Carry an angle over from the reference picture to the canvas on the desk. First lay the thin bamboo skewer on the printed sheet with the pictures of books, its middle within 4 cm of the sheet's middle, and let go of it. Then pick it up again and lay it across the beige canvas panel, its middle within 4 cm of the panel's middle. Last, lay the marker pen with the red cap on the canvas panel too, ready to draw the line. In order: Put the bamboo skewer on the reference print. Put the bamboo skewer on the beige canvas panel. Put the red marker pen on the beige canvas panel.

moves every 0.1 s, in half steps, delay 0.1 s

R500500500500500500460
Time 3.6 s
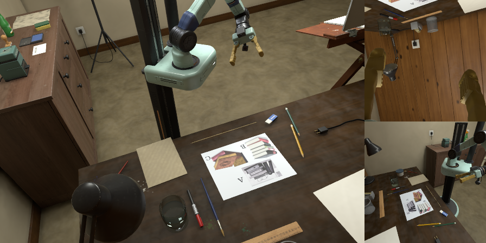C544 R548641476494536407591463480100e522582512

R497502490503508494460
R491508475506518483460
R488510465509526475500
R486510465509528473460
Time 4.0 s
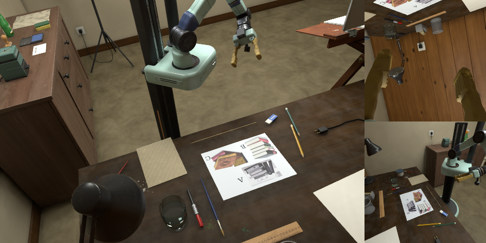C544 R546643471488541410583455468062e523581508

R484510468507528473460
R485510470507528475500
R483510470507530475500
R483510470505530473500
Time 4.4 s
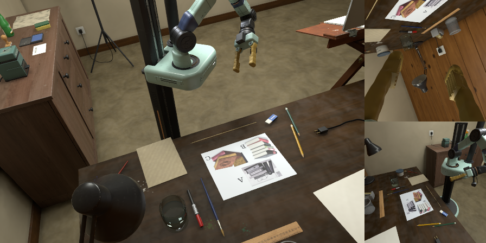C544 R543645465479548415567444452060e523579504

R483510472503530473500
R483508474503530475500
R481508474503530475500
R481508474503530475500
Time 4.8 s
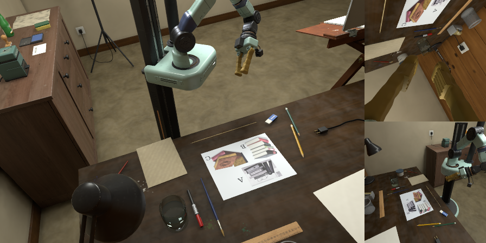C544 R539647459469556423540434436022e523577497

R481508476501530476500
R481508478501530476500
R479508478499530476500
R480508480499530476500
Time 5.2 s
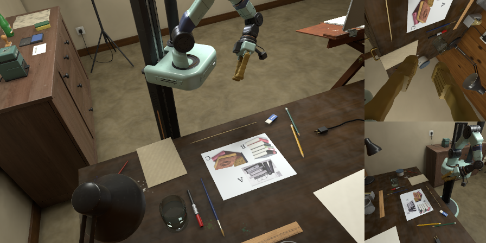C544 R536648454464562430516431430022e522575493

R480508480499532476500
R480506480499532476500
R482506482497532476500
R482506484498532478500
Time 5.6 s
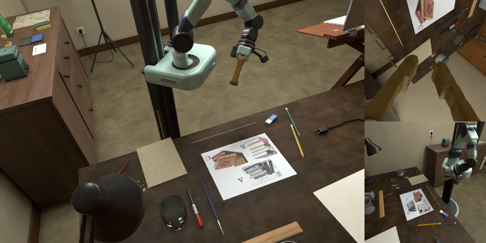C544 R531650450461569439487430430022e519573488

R480506484498532478500
R480506484496532478500
R480506484496532478500
R480506484496532478500
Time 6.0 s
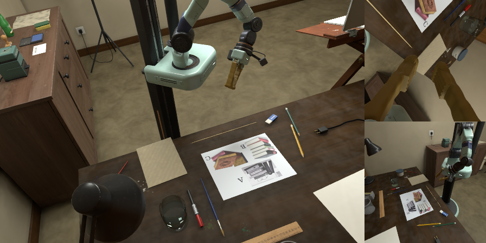C544 R527652446459574448457433439022e516572484

R480506486496534478500
R480504486496534480500
R480504486496534480500
R481504488494534481500
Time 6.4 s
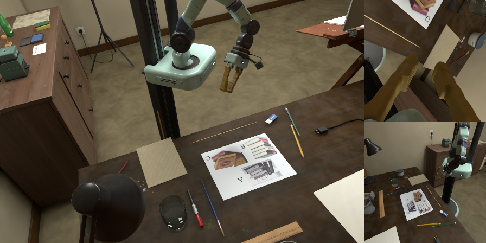C544 R523653443458579456434440455022e513570481

R481504488494532481500
R481504488494532481500
R481504488492534481500
R481504490492534481500
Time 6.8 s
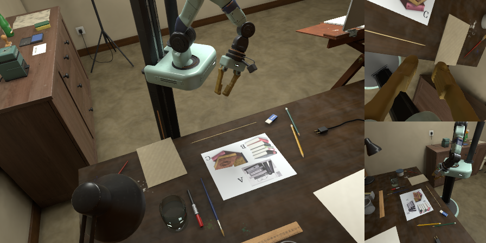C544 R518654441460583462417449476022e509569479

R481502490494534483500
R481502490494534483500
R481502490492534483500
R483502490492534483500
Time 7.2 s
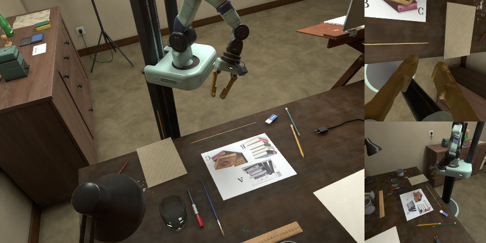C544 R514654439463587468408461500022e506568478

R483502490492534483500
R481502490492536483500
R481502492492536483500
R481500492490534483500
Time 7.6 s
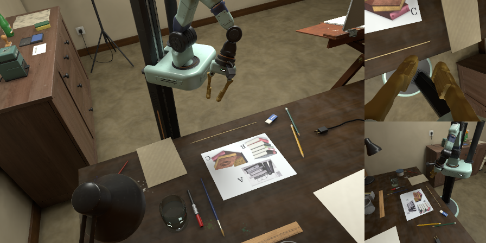C544 R511655437466590472407472523022e503567477

R481500492490534485500
R481500490492534485500
R483500490492536485500
R481500492490536485500
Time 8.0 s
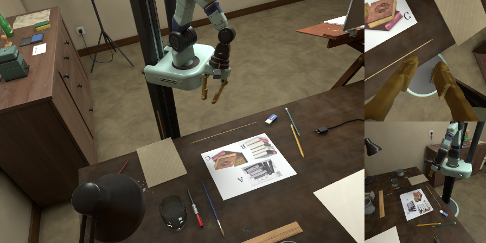C544 R507655435470592474413485547022e500566477

R481500492490534485500
R481498492490534485500
R481498492490536485500
R481498492490536485500
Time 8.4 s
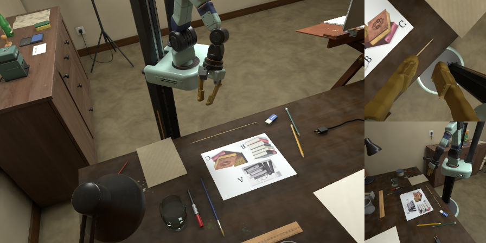C544 R503655433474593475430500571022e496565478

R485500496493526489500
hold
hold
hold
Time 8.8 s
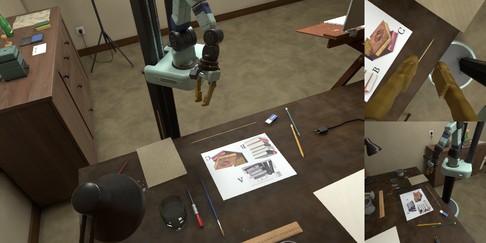C544 R501655433476594475439505579022e494565479

R500504498
R500514498e500514500
R500528500e500530502
R500540500e500542500
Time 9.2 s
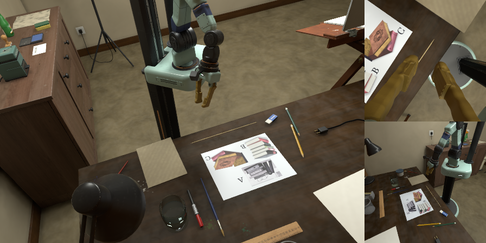C544 R501658432476594475438505579022e495568479

R500550500500502500500e503544494
R500552500e503544494
R500546500e502544498
R500544500e500544500
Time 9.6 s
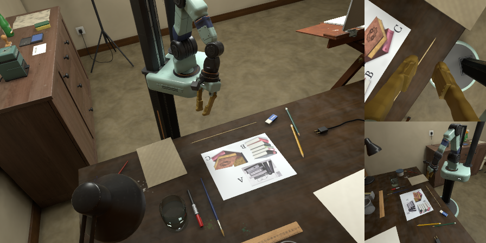C544 R501668433476594475439505579022e495577478

R500544500e500544500
R500542500e500544502
R500542500e498544502
R500544500e498544502
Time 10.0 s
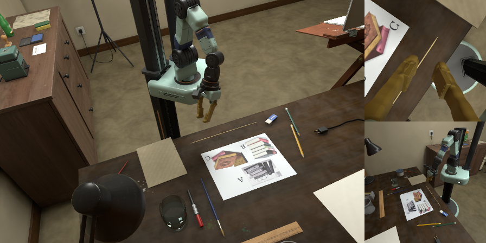C544 R501678433476594475439505579022e495587478

R500544500e500544500
R500542500e500542500
R500538500e498540502
R500530500e495540509
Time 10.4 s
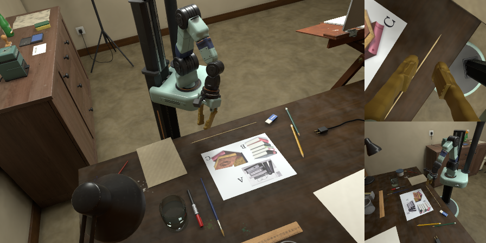C544 R501686433476594475439505579022e495596478

R500516500e495526509
hold
hold
hold
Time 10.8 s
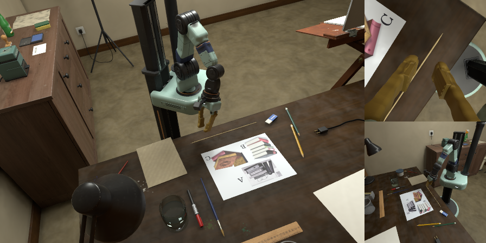C544 R501688433476594475439505579022e494599479

hold
R492514497500514500500
R483530496500530500500
R481536494500536500500
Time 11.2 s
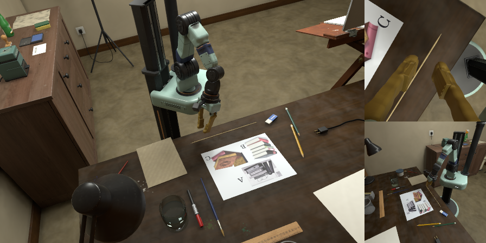C544 R499691432473594478448505585022e496600476

R483534494500536500500
R485534494500530500500
R489534495500524500500
R494528499
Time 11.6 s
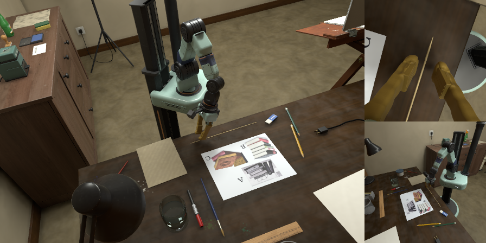C544 R496698431469594484466505594022e499602469

R498520500498504500500
R500514500
R500510500
hold
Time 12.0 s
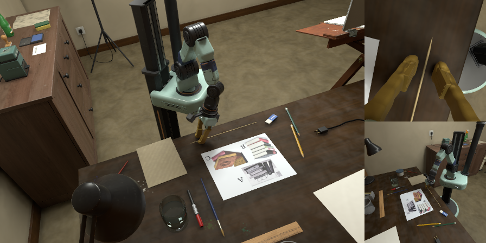C544 R496702431469594485470505595021e501605465

hold
R503504494
R505502489
R506502483
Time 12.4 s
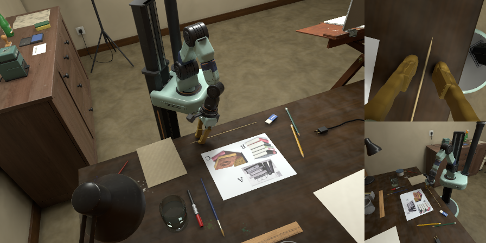C544 R496702430469594485469505595022e501605465

R506504479500498500500
R507504475500494500500
R511504469498490498500
R512504466498486500500
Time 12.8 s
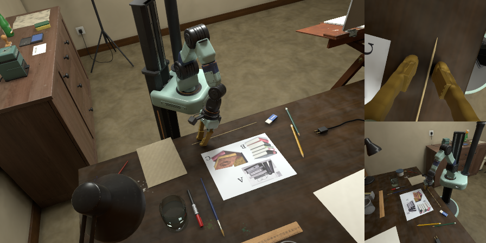C544 R498702426470594484466505594022e501606463

R514504464500486500500
R514504466500486500500
R513504468498486500500
R513504470498484500500
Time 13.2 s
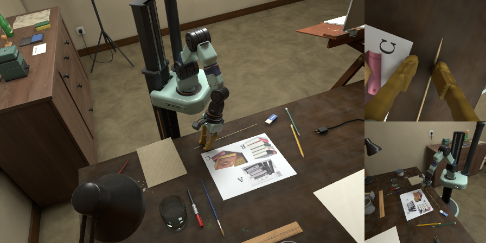C544 R501702420471594482457504590022e503608460

R513504474498484500500
R511504477498488500500
R508504483
R507504487498496498500
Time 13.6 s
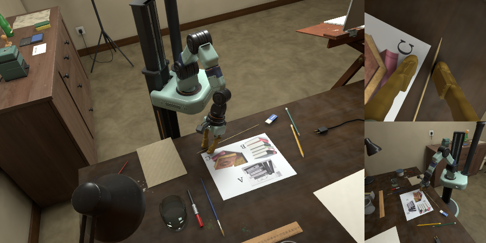C544 R503702416473594479450504586022e503609459

R505502489
R501496494
R500488504500500500500
R521474522
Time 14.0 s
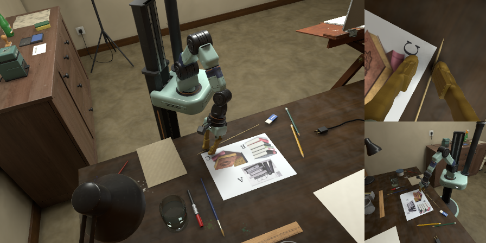C544 R503701415473594478449505586022e503609460

R546468537502500502500
R572472548504500504500
R589480554506500503500
R595484560506500503500
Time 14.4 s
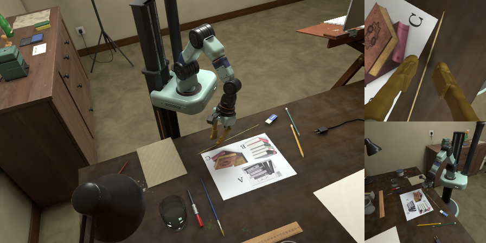C544 R514695423472594480448503586022e506607465

R595484562506502503500
R595484562508502501500
R597484562508500501500
R597484560508500501500
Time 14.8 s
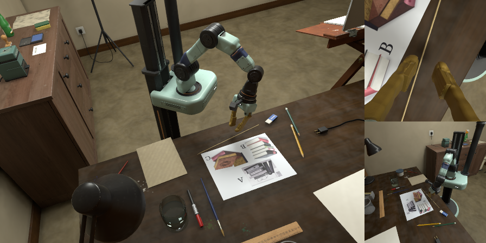C544 R537691437469594484449498586022e518611470

R589484556508500501500
R557492538
R522498516
hold
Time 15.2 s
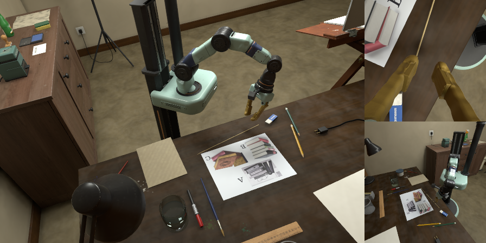C544 R549689445468594486449495586022e525615473

hold
hold
R495516491500504500500
R488534481500508500500
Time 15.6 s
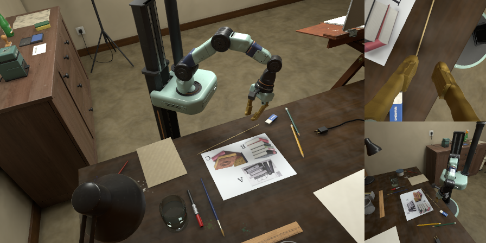C544 R549689445468594487449495586022e525615472

R485542477500508500500
R488540481500508500500
R492532487
R497526492500502498500
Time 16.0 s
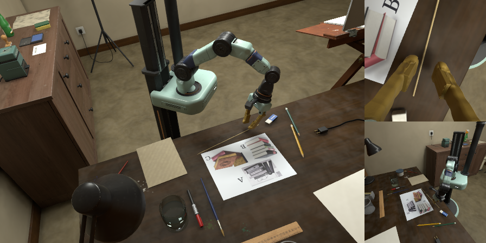C544 R546698440467594489454494589022e526619468

R500520498
R500516500
R500512500
R500508500
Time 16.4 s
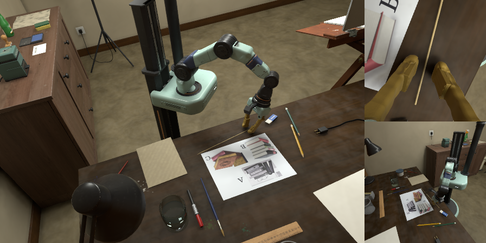C544 R546702440468594489455495589021e527620468

R500506500
hold
hold
R498504504
R495502509
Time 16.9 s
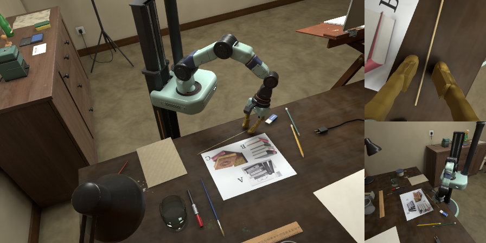C544 R546702440468594489454495589022e527620468

R493502513
R490502517
R488504521500496502500
R485504524500490502500
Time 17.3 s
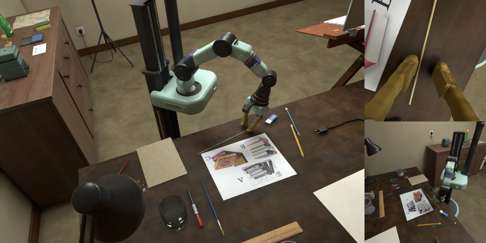C544 R545702443468594488454496588023e526618469

R481504528502486502500
R479504530502486502500
R479504530502486502500
R479504529502484502500
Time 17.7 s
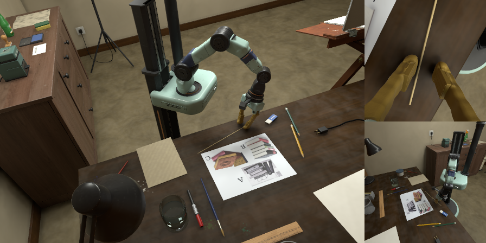C544 R542702447470594485446496584022e524615472

R479504525502484502500
R479504525502486502500
R478502523502486502500
R478504523502484504500
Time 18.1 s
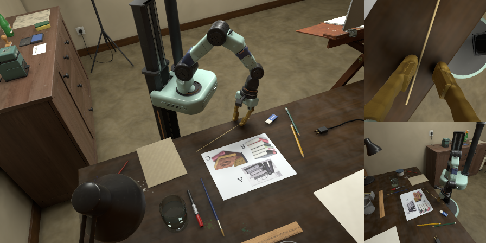C544 R538702452472594481437496577022e521611476

R480504520502484502500
R482504518502486502500
R483504514502490502500
R487504511502492502500
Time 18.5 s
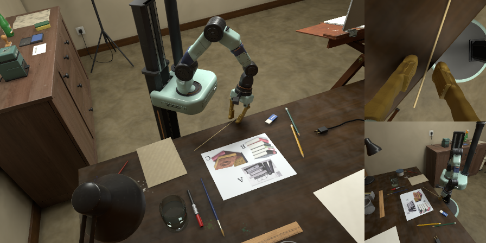C544 R534702456474594479429496570023e518608479

R489504509
R491504509
hold
hold
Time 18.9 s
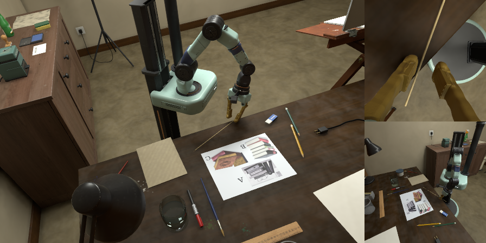C544 R533702457475594478427496568023e517607480

hold
R493502507
R489502511
R489502511
R491502511
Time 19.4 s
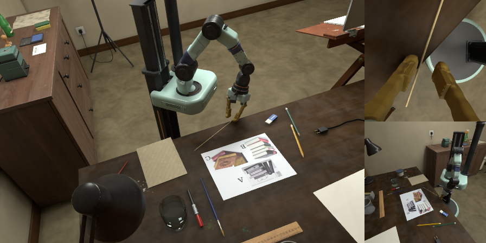C544 R531702459474594478427496568022e516606481

R493502509500500502500
R495500507
R500496502
R506490497500500500492
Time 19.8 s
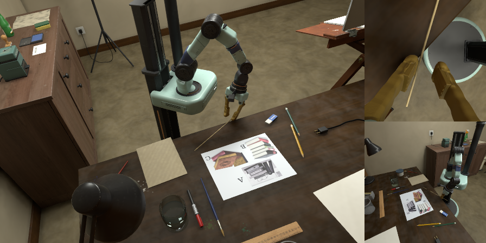C544 R530702460473594478427495568022e516606481

R514480502500502500500
R526470513500504498500
R548470531495508494500
R561478543493510495500
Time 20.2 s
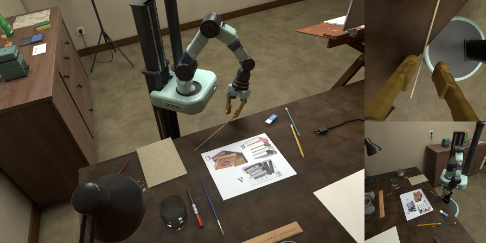C544 R533698461474594478428496569021e515605482

R544490533496506496500
R518498514
hold
hold
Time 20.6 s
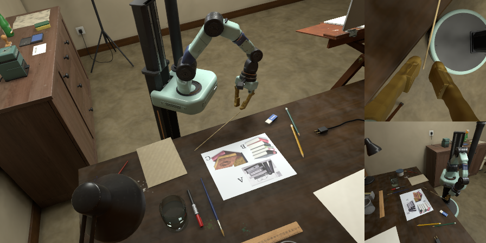C544 R542695467475594476431500573014e518607486

hold
hold
R496516496
R491530493
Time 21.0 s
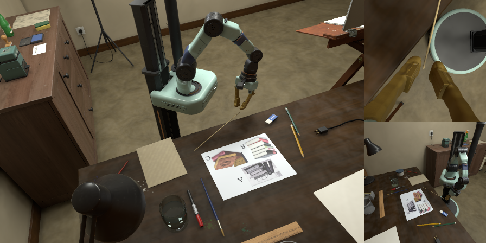C544 R541696467475594476431500573014e518607486

R491534491
R493530493500498498500
R493524495
R496516496
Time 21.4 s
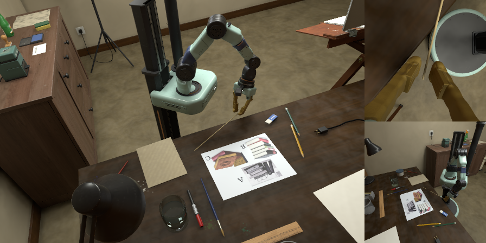C544 R540703466476594476431500572014e521609484

R498510496
R498508498
hold
hold
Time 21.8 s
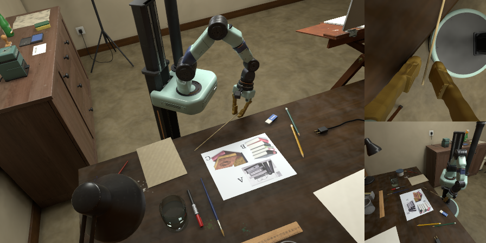C544 R539704465476594476431500572014e521609484

hold
R500500500500500500486
hold
hold
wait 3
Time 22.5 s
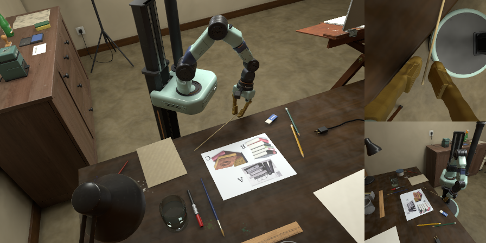C544 R539704465476594476431500572004e522609484

hold
hold
R502494498
R501486494
R504480483
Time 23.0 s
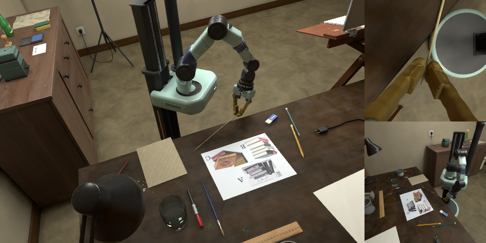C544 R539703465476594476431500572002e521609484

R508480467
R515480454
R518484446
R515488456
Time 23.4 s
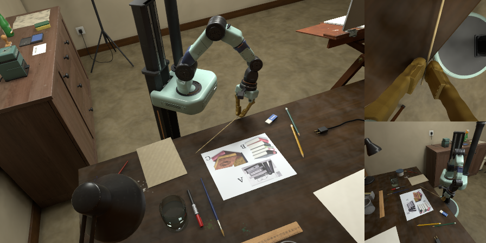C544 R542699458476594477431500572002e520609481

R507494477
R501498494
R500500500500500500500
hold
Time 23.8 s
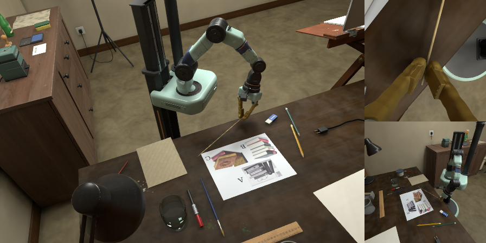C544 R543698453476594476431500572002e520609479

hold
R521498468498506496500
R541496437493514491500
R552496422491518489500
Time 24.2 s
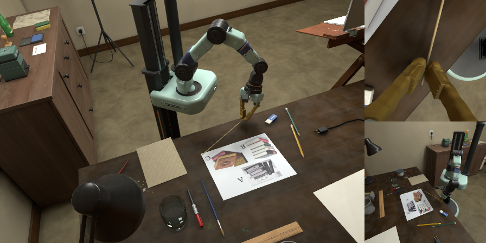C544 R547698447477594476434503575002e522612476

R554494422491516489500
R554492424489516489500
R554494422489516489500
R552496422489514489500
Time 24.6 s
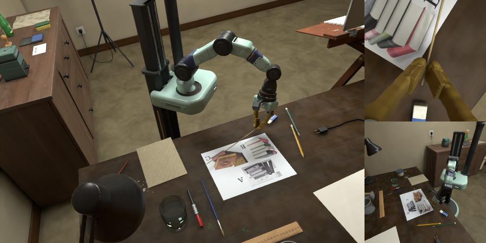C544 R557697433480594474443510582002e526618470

R548498428489514491500
R534508448491510493500
R521520470493506495500
R511524487
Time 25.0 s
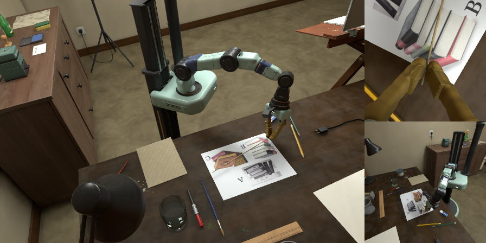C544 R565698420482594470451518586002e532632464

R504522496
R502516500
R500510500
hold
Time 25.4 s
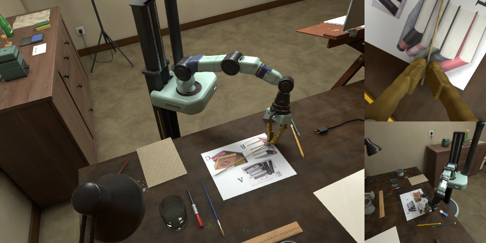C544 R566702419483594469452519586002e533635463

R500502500
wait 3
R500500500500500500510
R500500500500500500508
hold
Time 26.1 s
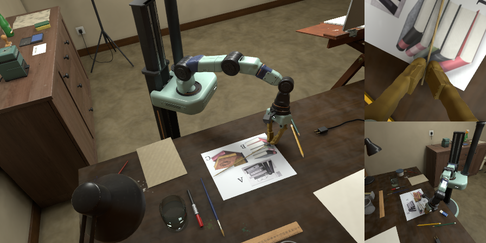C544 R566702419483594469452519586002e533636463

hold
hold
hold
R498492498
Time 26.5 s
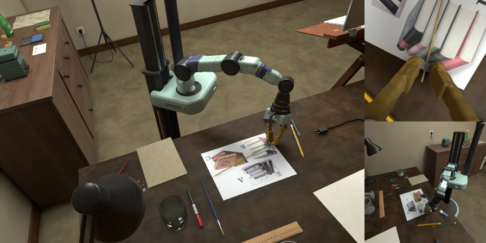C544 R566702419483594469452520586014e533635463

R498472498
R494460497502492502540
R487464493502478502540
R479478490502466504540
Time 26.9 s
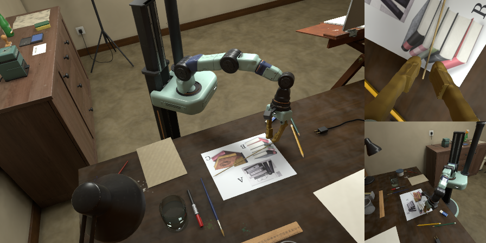C544 R565696419483594469448518584014e532633463

R474490487502462504540
R474494487502462504540
R476496487502460504540
R476496487503460506533
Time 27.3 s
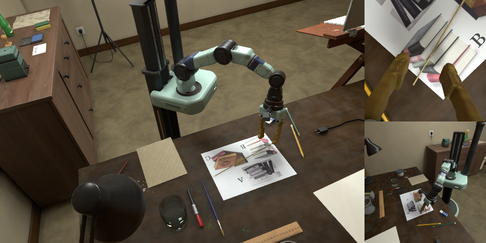C544 R559694416491594467425515564054e525622463

R475496489503462506500
R475494489501462506500
R477494489500462504500
R476496487500462504500
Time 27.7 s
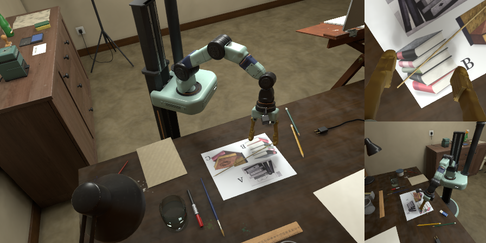C544 R555693414496594466411512543077e521618463

R474496487501462506500
R475496489501462506500
R477496489501462506500
R476496487499462506500
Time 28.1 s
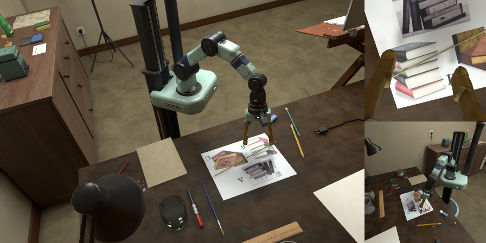C544 R549692411503594467402509517077e516614463

R474496487499460506500
R475496489498460504500
R477496489498462504500
R477496489499462506500
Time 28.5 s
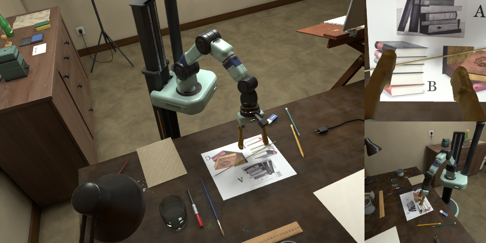C544 R544691409509594468401505488077e511611462

R477496489497460506500
R475496489496460504500
R474496487496462504500
R481496490498470504500
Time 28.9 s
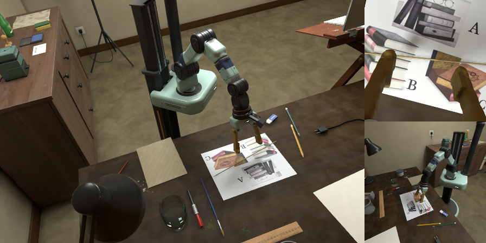C544 R539690406516594469410501457077e506609461

R491498495498484502500
hold
hold
R507520487
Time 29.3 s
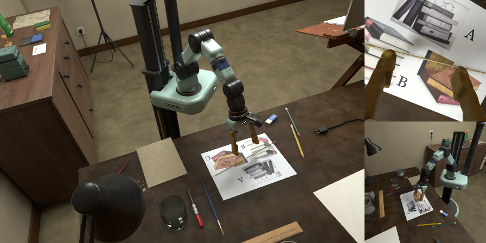C544 R537690405517594470413500451077e505609461

R513538474
R517546470500498502500
R513542474
R508534485
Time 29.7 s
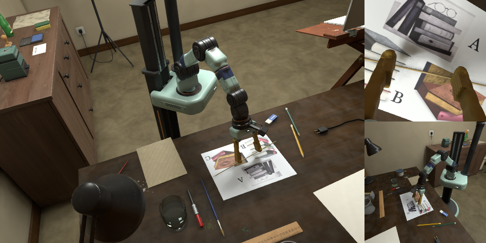C544 R540697400516594471413499450077e508614456

R503524494500500498500
R502516498
R500512500
hold
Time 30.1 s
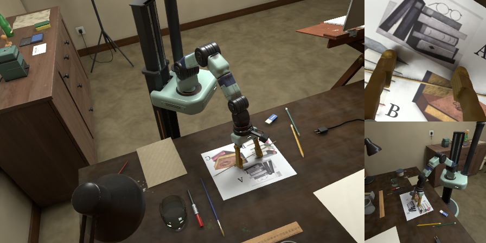C544 R541702399517594470413500450077e509618453

hold
R493506511
R487504524500496502500
R476506539502490502500
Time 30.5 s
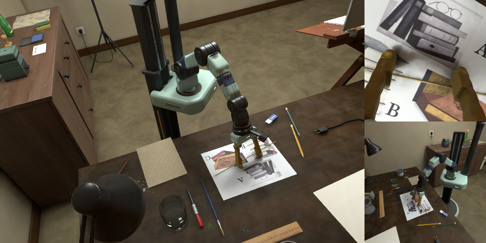C544 R540702400518594470413500450077e509617453

R469506550502484502500
R466504554500480502500
R464506554502480502500
R462506555502478502500
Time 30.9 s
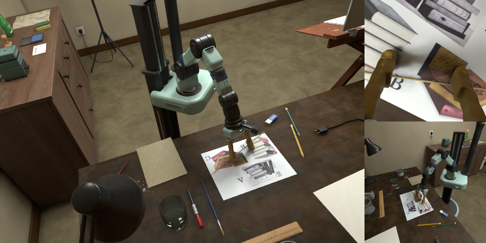C544 R535702409521593471419500441077e506612457

R460506553502478502500
R457506551502478504500
R455504549502480502500
R455504547502480502500
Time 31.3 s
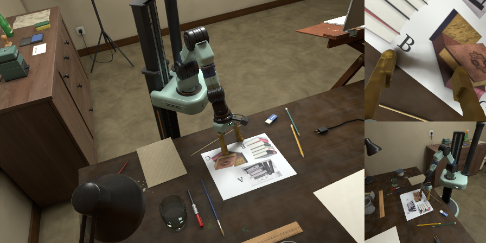C544 R526702420525594476430500428076e499606463

R455504545502480502500
R456504541502482500500
R460504537500482500500
R463504530500482500500
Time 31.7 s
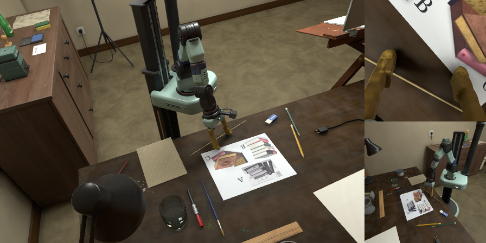C544 R517702428528594479441500419077e494603466

R469504526502486502500
R478504519502492502500
R485504512500496502500
R491504505
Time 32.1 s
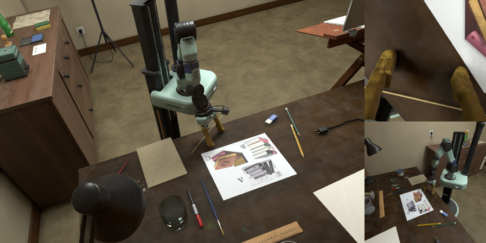C544 R512702432529594481447500415077e491602467

R494504503
R496504502
hold
hold
R498486502
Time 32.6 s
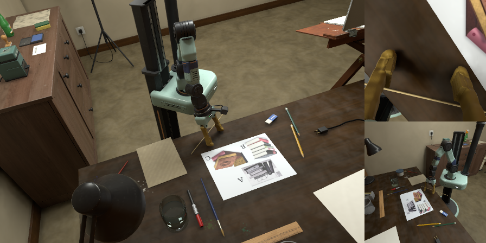C544 R512702432529594481447500416077e491602468

R500468502500502502490
R508460501500512500460
R519468504500522500460
R527482507500530500460
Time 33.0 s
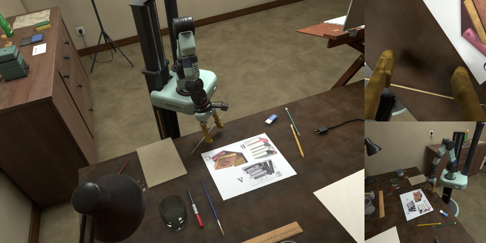C544 R513696433528594480442500419065e491599475

R531494507500534500462
R531500507502536500500
R529500507502534500500
R529498507500532498500
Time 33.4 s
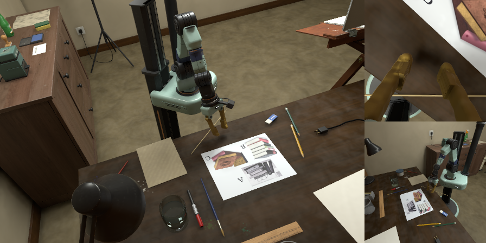C544 R519695434521594474424499435033e494599478

R527498507500532498500
R527498509500532498500
R526500513500534500500
R526502517502536500500
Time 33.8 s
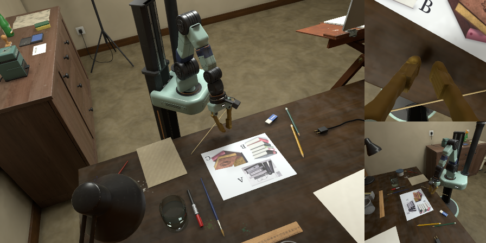C544 R524695436516594470413499451015e496599479

R523502522500538498500
R517502526500540498500
R512502531500540498500
R510502533500538498500
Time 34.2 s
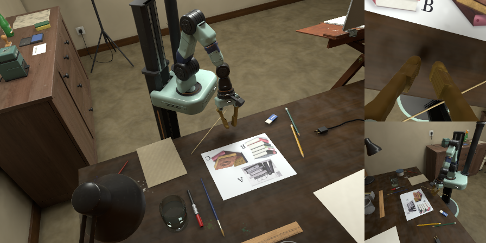C544 R529695441506594466402499479015e500600481

R506502538502538498500
R501502544502540500500
R495502549502540500500
R494502553502538500500
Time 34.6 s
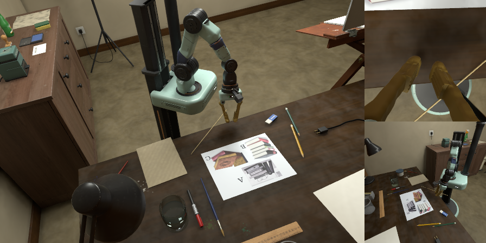C544 R530695449497594465400499507015e502600483

R492502555502538500500
R490504557502538500500
R490504557504540500500
R490502557504540500500
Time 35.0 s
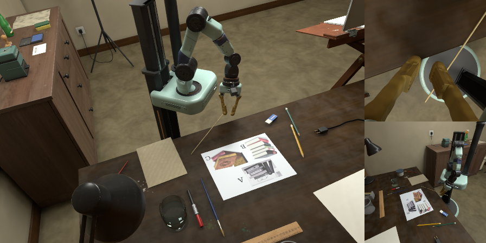C544 R528695461488594467406500533015e504600487

R492502557502538500500
R492502551502536500500
R494502533504522500500
hold
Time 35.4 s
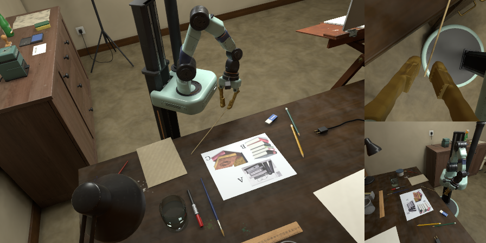C544 R527695471481594470417501556015e505600489

hold
R500502498502502500500
R497516494
R495530491
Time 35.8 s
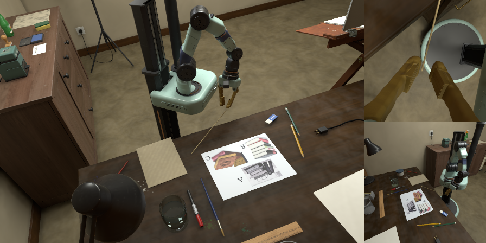C544 R527695472481594472418500557015e506601489

R493534491
R493530491
R495522492500502500500
R495516494
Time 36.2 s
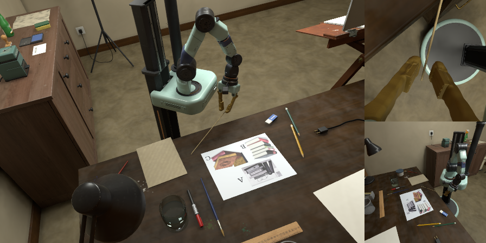C544 R525702470480594472418500557015e512603488

R498510496
R500506498
R500504500
hold
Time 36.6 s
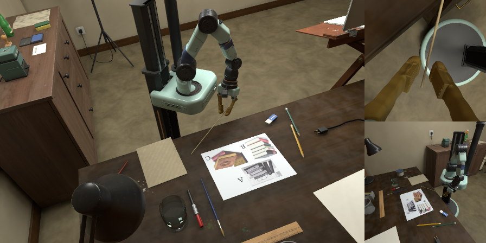C544 R525704469480594473419500558015e513604487

hold
hold
R500498500500500500486
hold
hold
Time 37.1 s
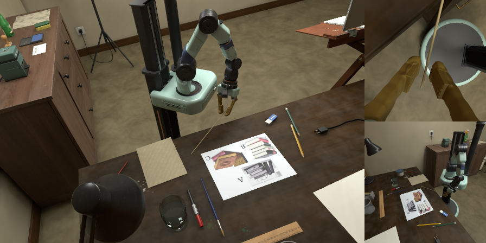C544 R525704469480594473419500558015e513604487

hold
hold
hold
R500496498
R501488494
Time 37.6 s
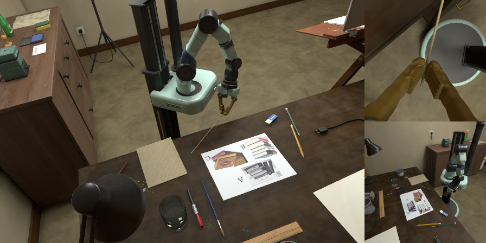C544 R525704469480594473419500558002e513604487

R506482483
R511480469
R513480454
R516482446
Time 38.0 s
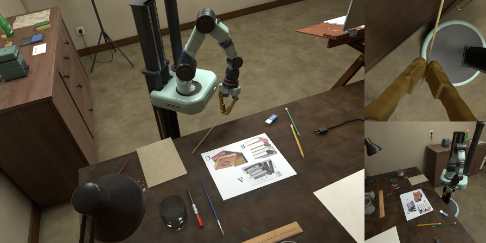C544 R526701465480594473419499558002e510602485

R515488454
R507494475
hold
hold
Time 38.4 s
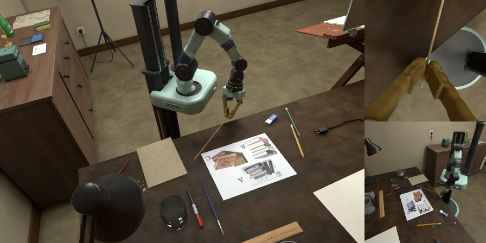C544 R529698457480594473419499558002e510603482

hold
R474498469500506500500
R450496435500514498500
R435494421498520498500
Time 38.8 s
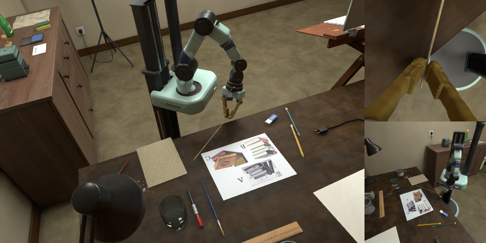C544 R525698453480594474420500560002e507602480

R433494421494520499500
R427494428494520499500
R422494434496522498500
R415494443496522500500
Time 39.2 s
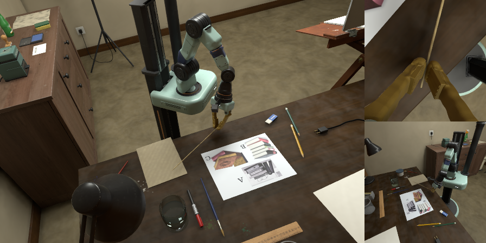C544 R511697437479595476430503571002e501601474

R410494452494522501500
R407494458494524499500
R409496464496524498500
R426504472498520500500
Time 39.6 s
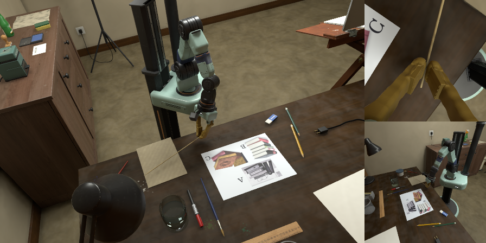C544 R492697428478595477443506582002e494601471

R449516480498514502500
R473522489
R489522495498502500500
R498518498
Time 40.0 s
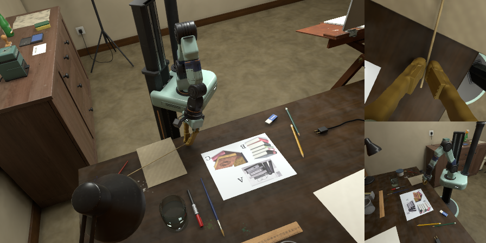C544 R483700424476595479450506586002e492603466

R500512500
R502506502
hold
R500500500
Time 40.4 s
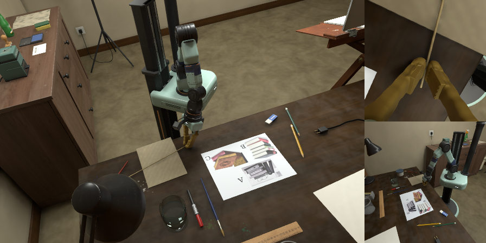C544 R483702424476595478450507586002e492604464

hold
hold
R500500500500500500510
R500500500500500500508
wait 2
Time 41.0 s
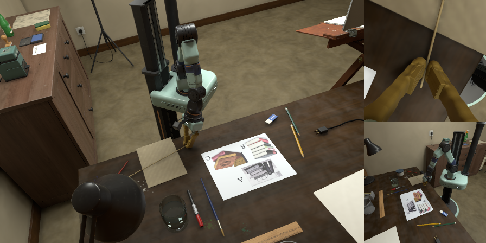C544 R483702424476595478450507586002e492604464

hold
hold
R498492502
R498474502
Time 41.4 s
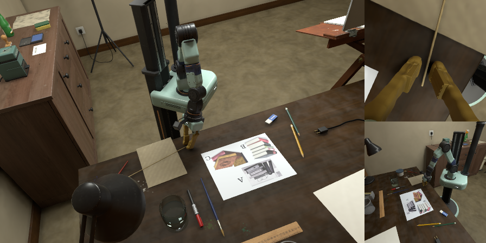C544 R483702424476595478450507586014e492603465

R499462490500494502532
R501464472500482504500
R501476454498470504500
R500488446498466504500
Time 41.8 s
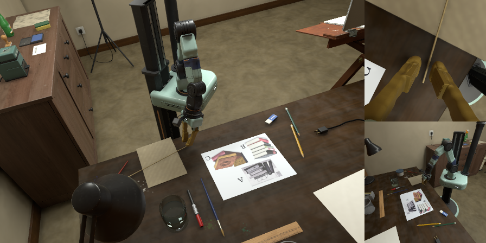C544 R483696421476594477445506583014e491602468

R500492444499464506500
R502492443497464506500
R502494443496464504500
R502494443496462504500
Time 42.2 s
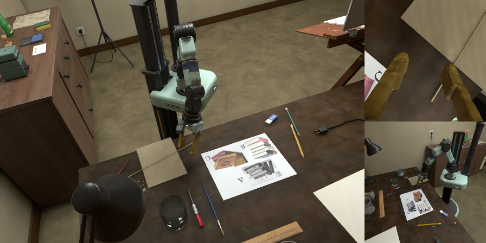C544 R483693409480593470423504564046e491604463

R502494443494462505500
R502494443494464505500
R502494443494464505500
R502494443494464503500
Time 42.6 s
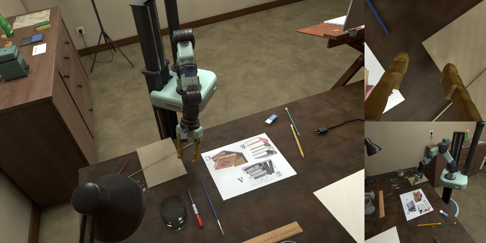C544 R484692397486592463409503541046e489607458

R504494445494462503500
R502494445494462503500
R502492443494464503500
R502494443492464503500
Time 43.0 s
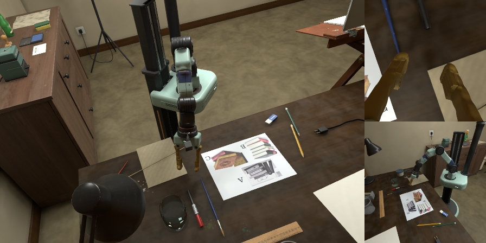C544 R484691385495591458401502516046e487612453

R504494445492464503500
R504494445494464501500
R504494445494464501500
R502494445494464501500
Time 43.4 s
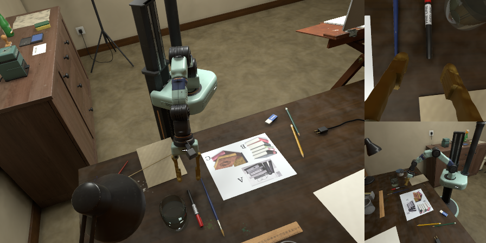C544 R485690374506589455401501489046e484618446

R503496457494470501500
R502498478
hold
hold
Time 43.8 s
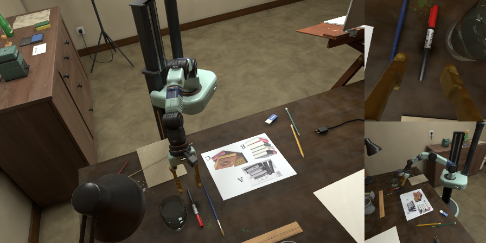C544 R485689367513588454404500473046e483624443

hold
R503520488500498500479
R504540477500496500500
R505548473498496500500
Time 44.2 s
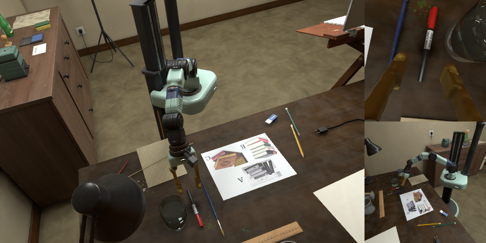C544 R485690366513588453404500473046e483625442

R505542473498496500500
R506534479
R504526483
R503518490
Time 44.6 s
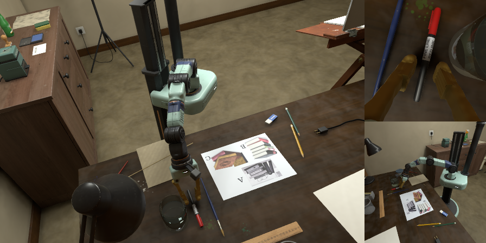C544 R486699361514588454405500470025e483636437

R501512494
hold
hold
R500504498500500500475
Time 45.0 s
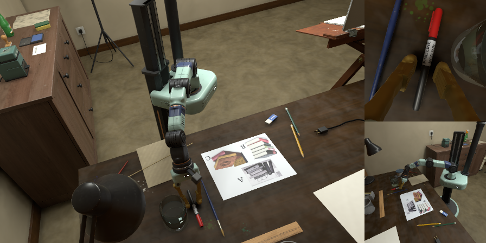C544 R487702359514587453405500470025e483639436

hold
hold
hold
hold
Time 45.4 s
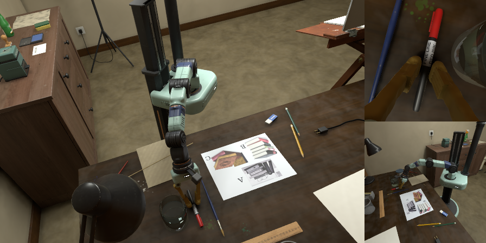C544 R487702359514587453405500470009e483639436

hold
R498500500
R498490504
R497478510
R493470525
R487470544
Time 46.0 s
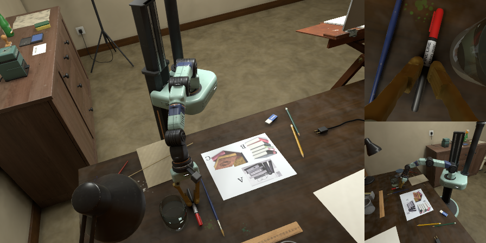C544 R486700360514587453405499470009e483636437

R482472558
R481474561
R488484540502500500500
R496496515
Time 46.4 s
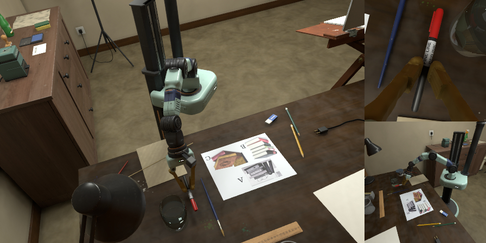C544 R483693372514587452405499470009e481620446

hold
hold
hold
R478498533500516500500
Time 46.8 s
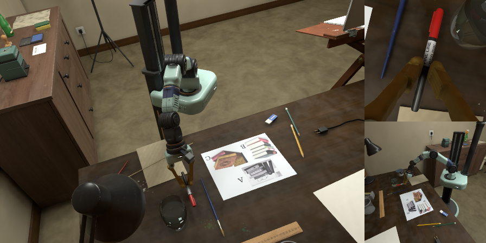C544 R482693372514587453405500470009e481620445

R457498563500532500500
R455498565500538500500
R467500548502538500500
R477502531502538500500
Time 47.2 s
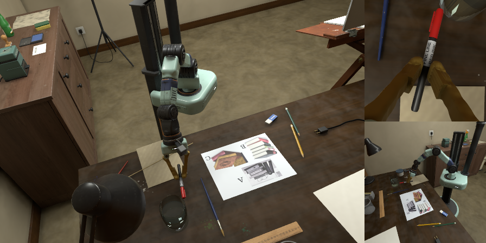C544 R476693382506587451401500488009e481613452

R482500522502540502500
R484500520502540500500
R484500520500540500500
R484500520500540500500
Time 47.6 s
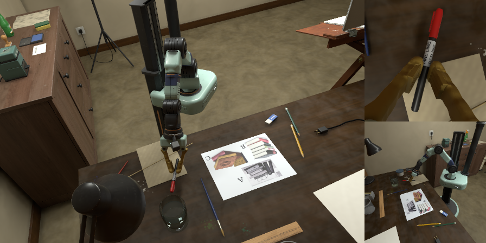C544 R472693388491587452402500519009e483609456

R484498518500540500500
R484500518500540500500
R484500520500540500500
R486500520500538500500
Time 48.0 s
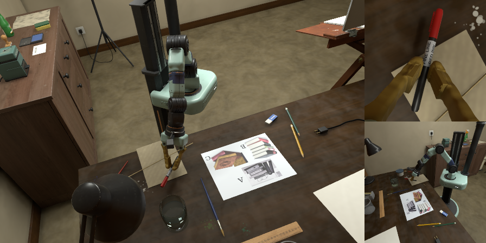C544 R468693392478587456411500546009e485609456

R486500520500538500500
R486500520502540500500
R484500520502540500500
R486500520500540500500
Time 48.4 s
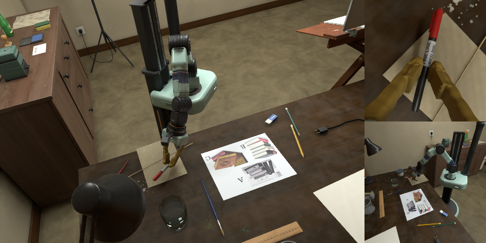C544 R465693396467588465427500569009e487609456

R486504522500538500500
R490516517500530500500
R493526511500520500500
R496528504
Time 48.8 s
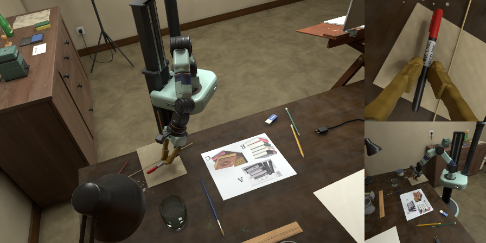C544 R463694400460588473445500583009e487610455

R500526502
R500520500
R500512500
R500506500
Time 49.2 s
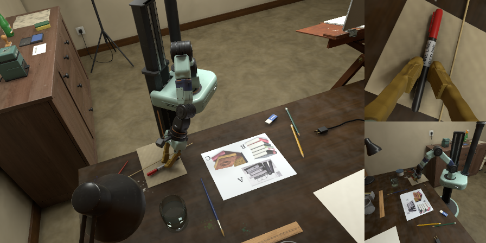C544 R463700400459587475448500585009e487612452

hold
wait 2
R500500500500500500513
hold
hold
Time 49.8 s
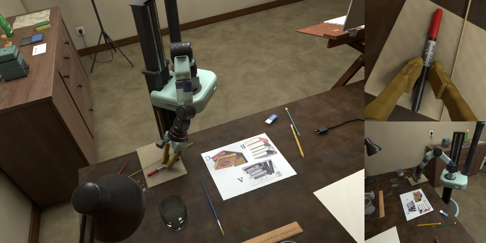C544 R463700400459588475448500585009e487613451

hold
hold
hold
R500488500
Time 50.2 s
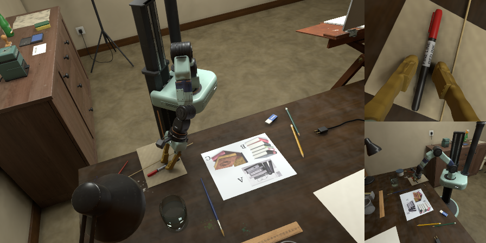C544 R463700400459588475448500585022e487613451

R500470500
R502452502502500498540
R503438508504500496540
R504430514503502494540
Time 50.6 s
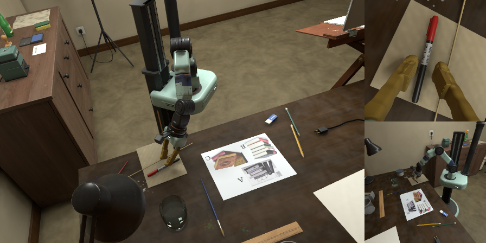C544 R463691401460588475448500585024e487609456

R504424520505502491540
R504420522507500491527
R507418523509500489500
R506438519507500491500
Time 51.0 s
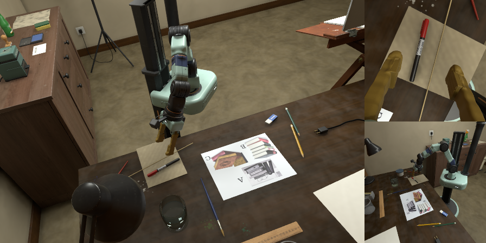C544 R464677405465591478448501585067e487604463

R503470510
hold
hold
hold
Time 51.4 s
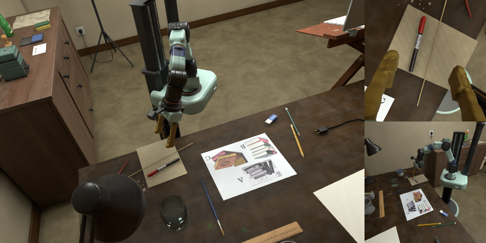C544 R465671406468593480448500585070e486602467

hold
hold
hold
hold
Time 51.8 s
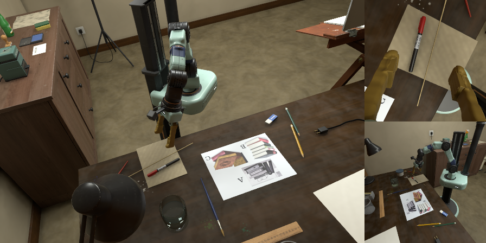C544 R465671406468593480448500585070e486602467

hold
hold
hold
hold
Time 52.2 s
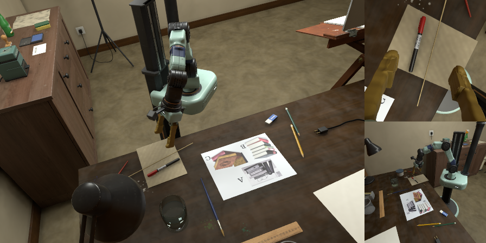C544 R465671406468593480448500585070e486602467

done
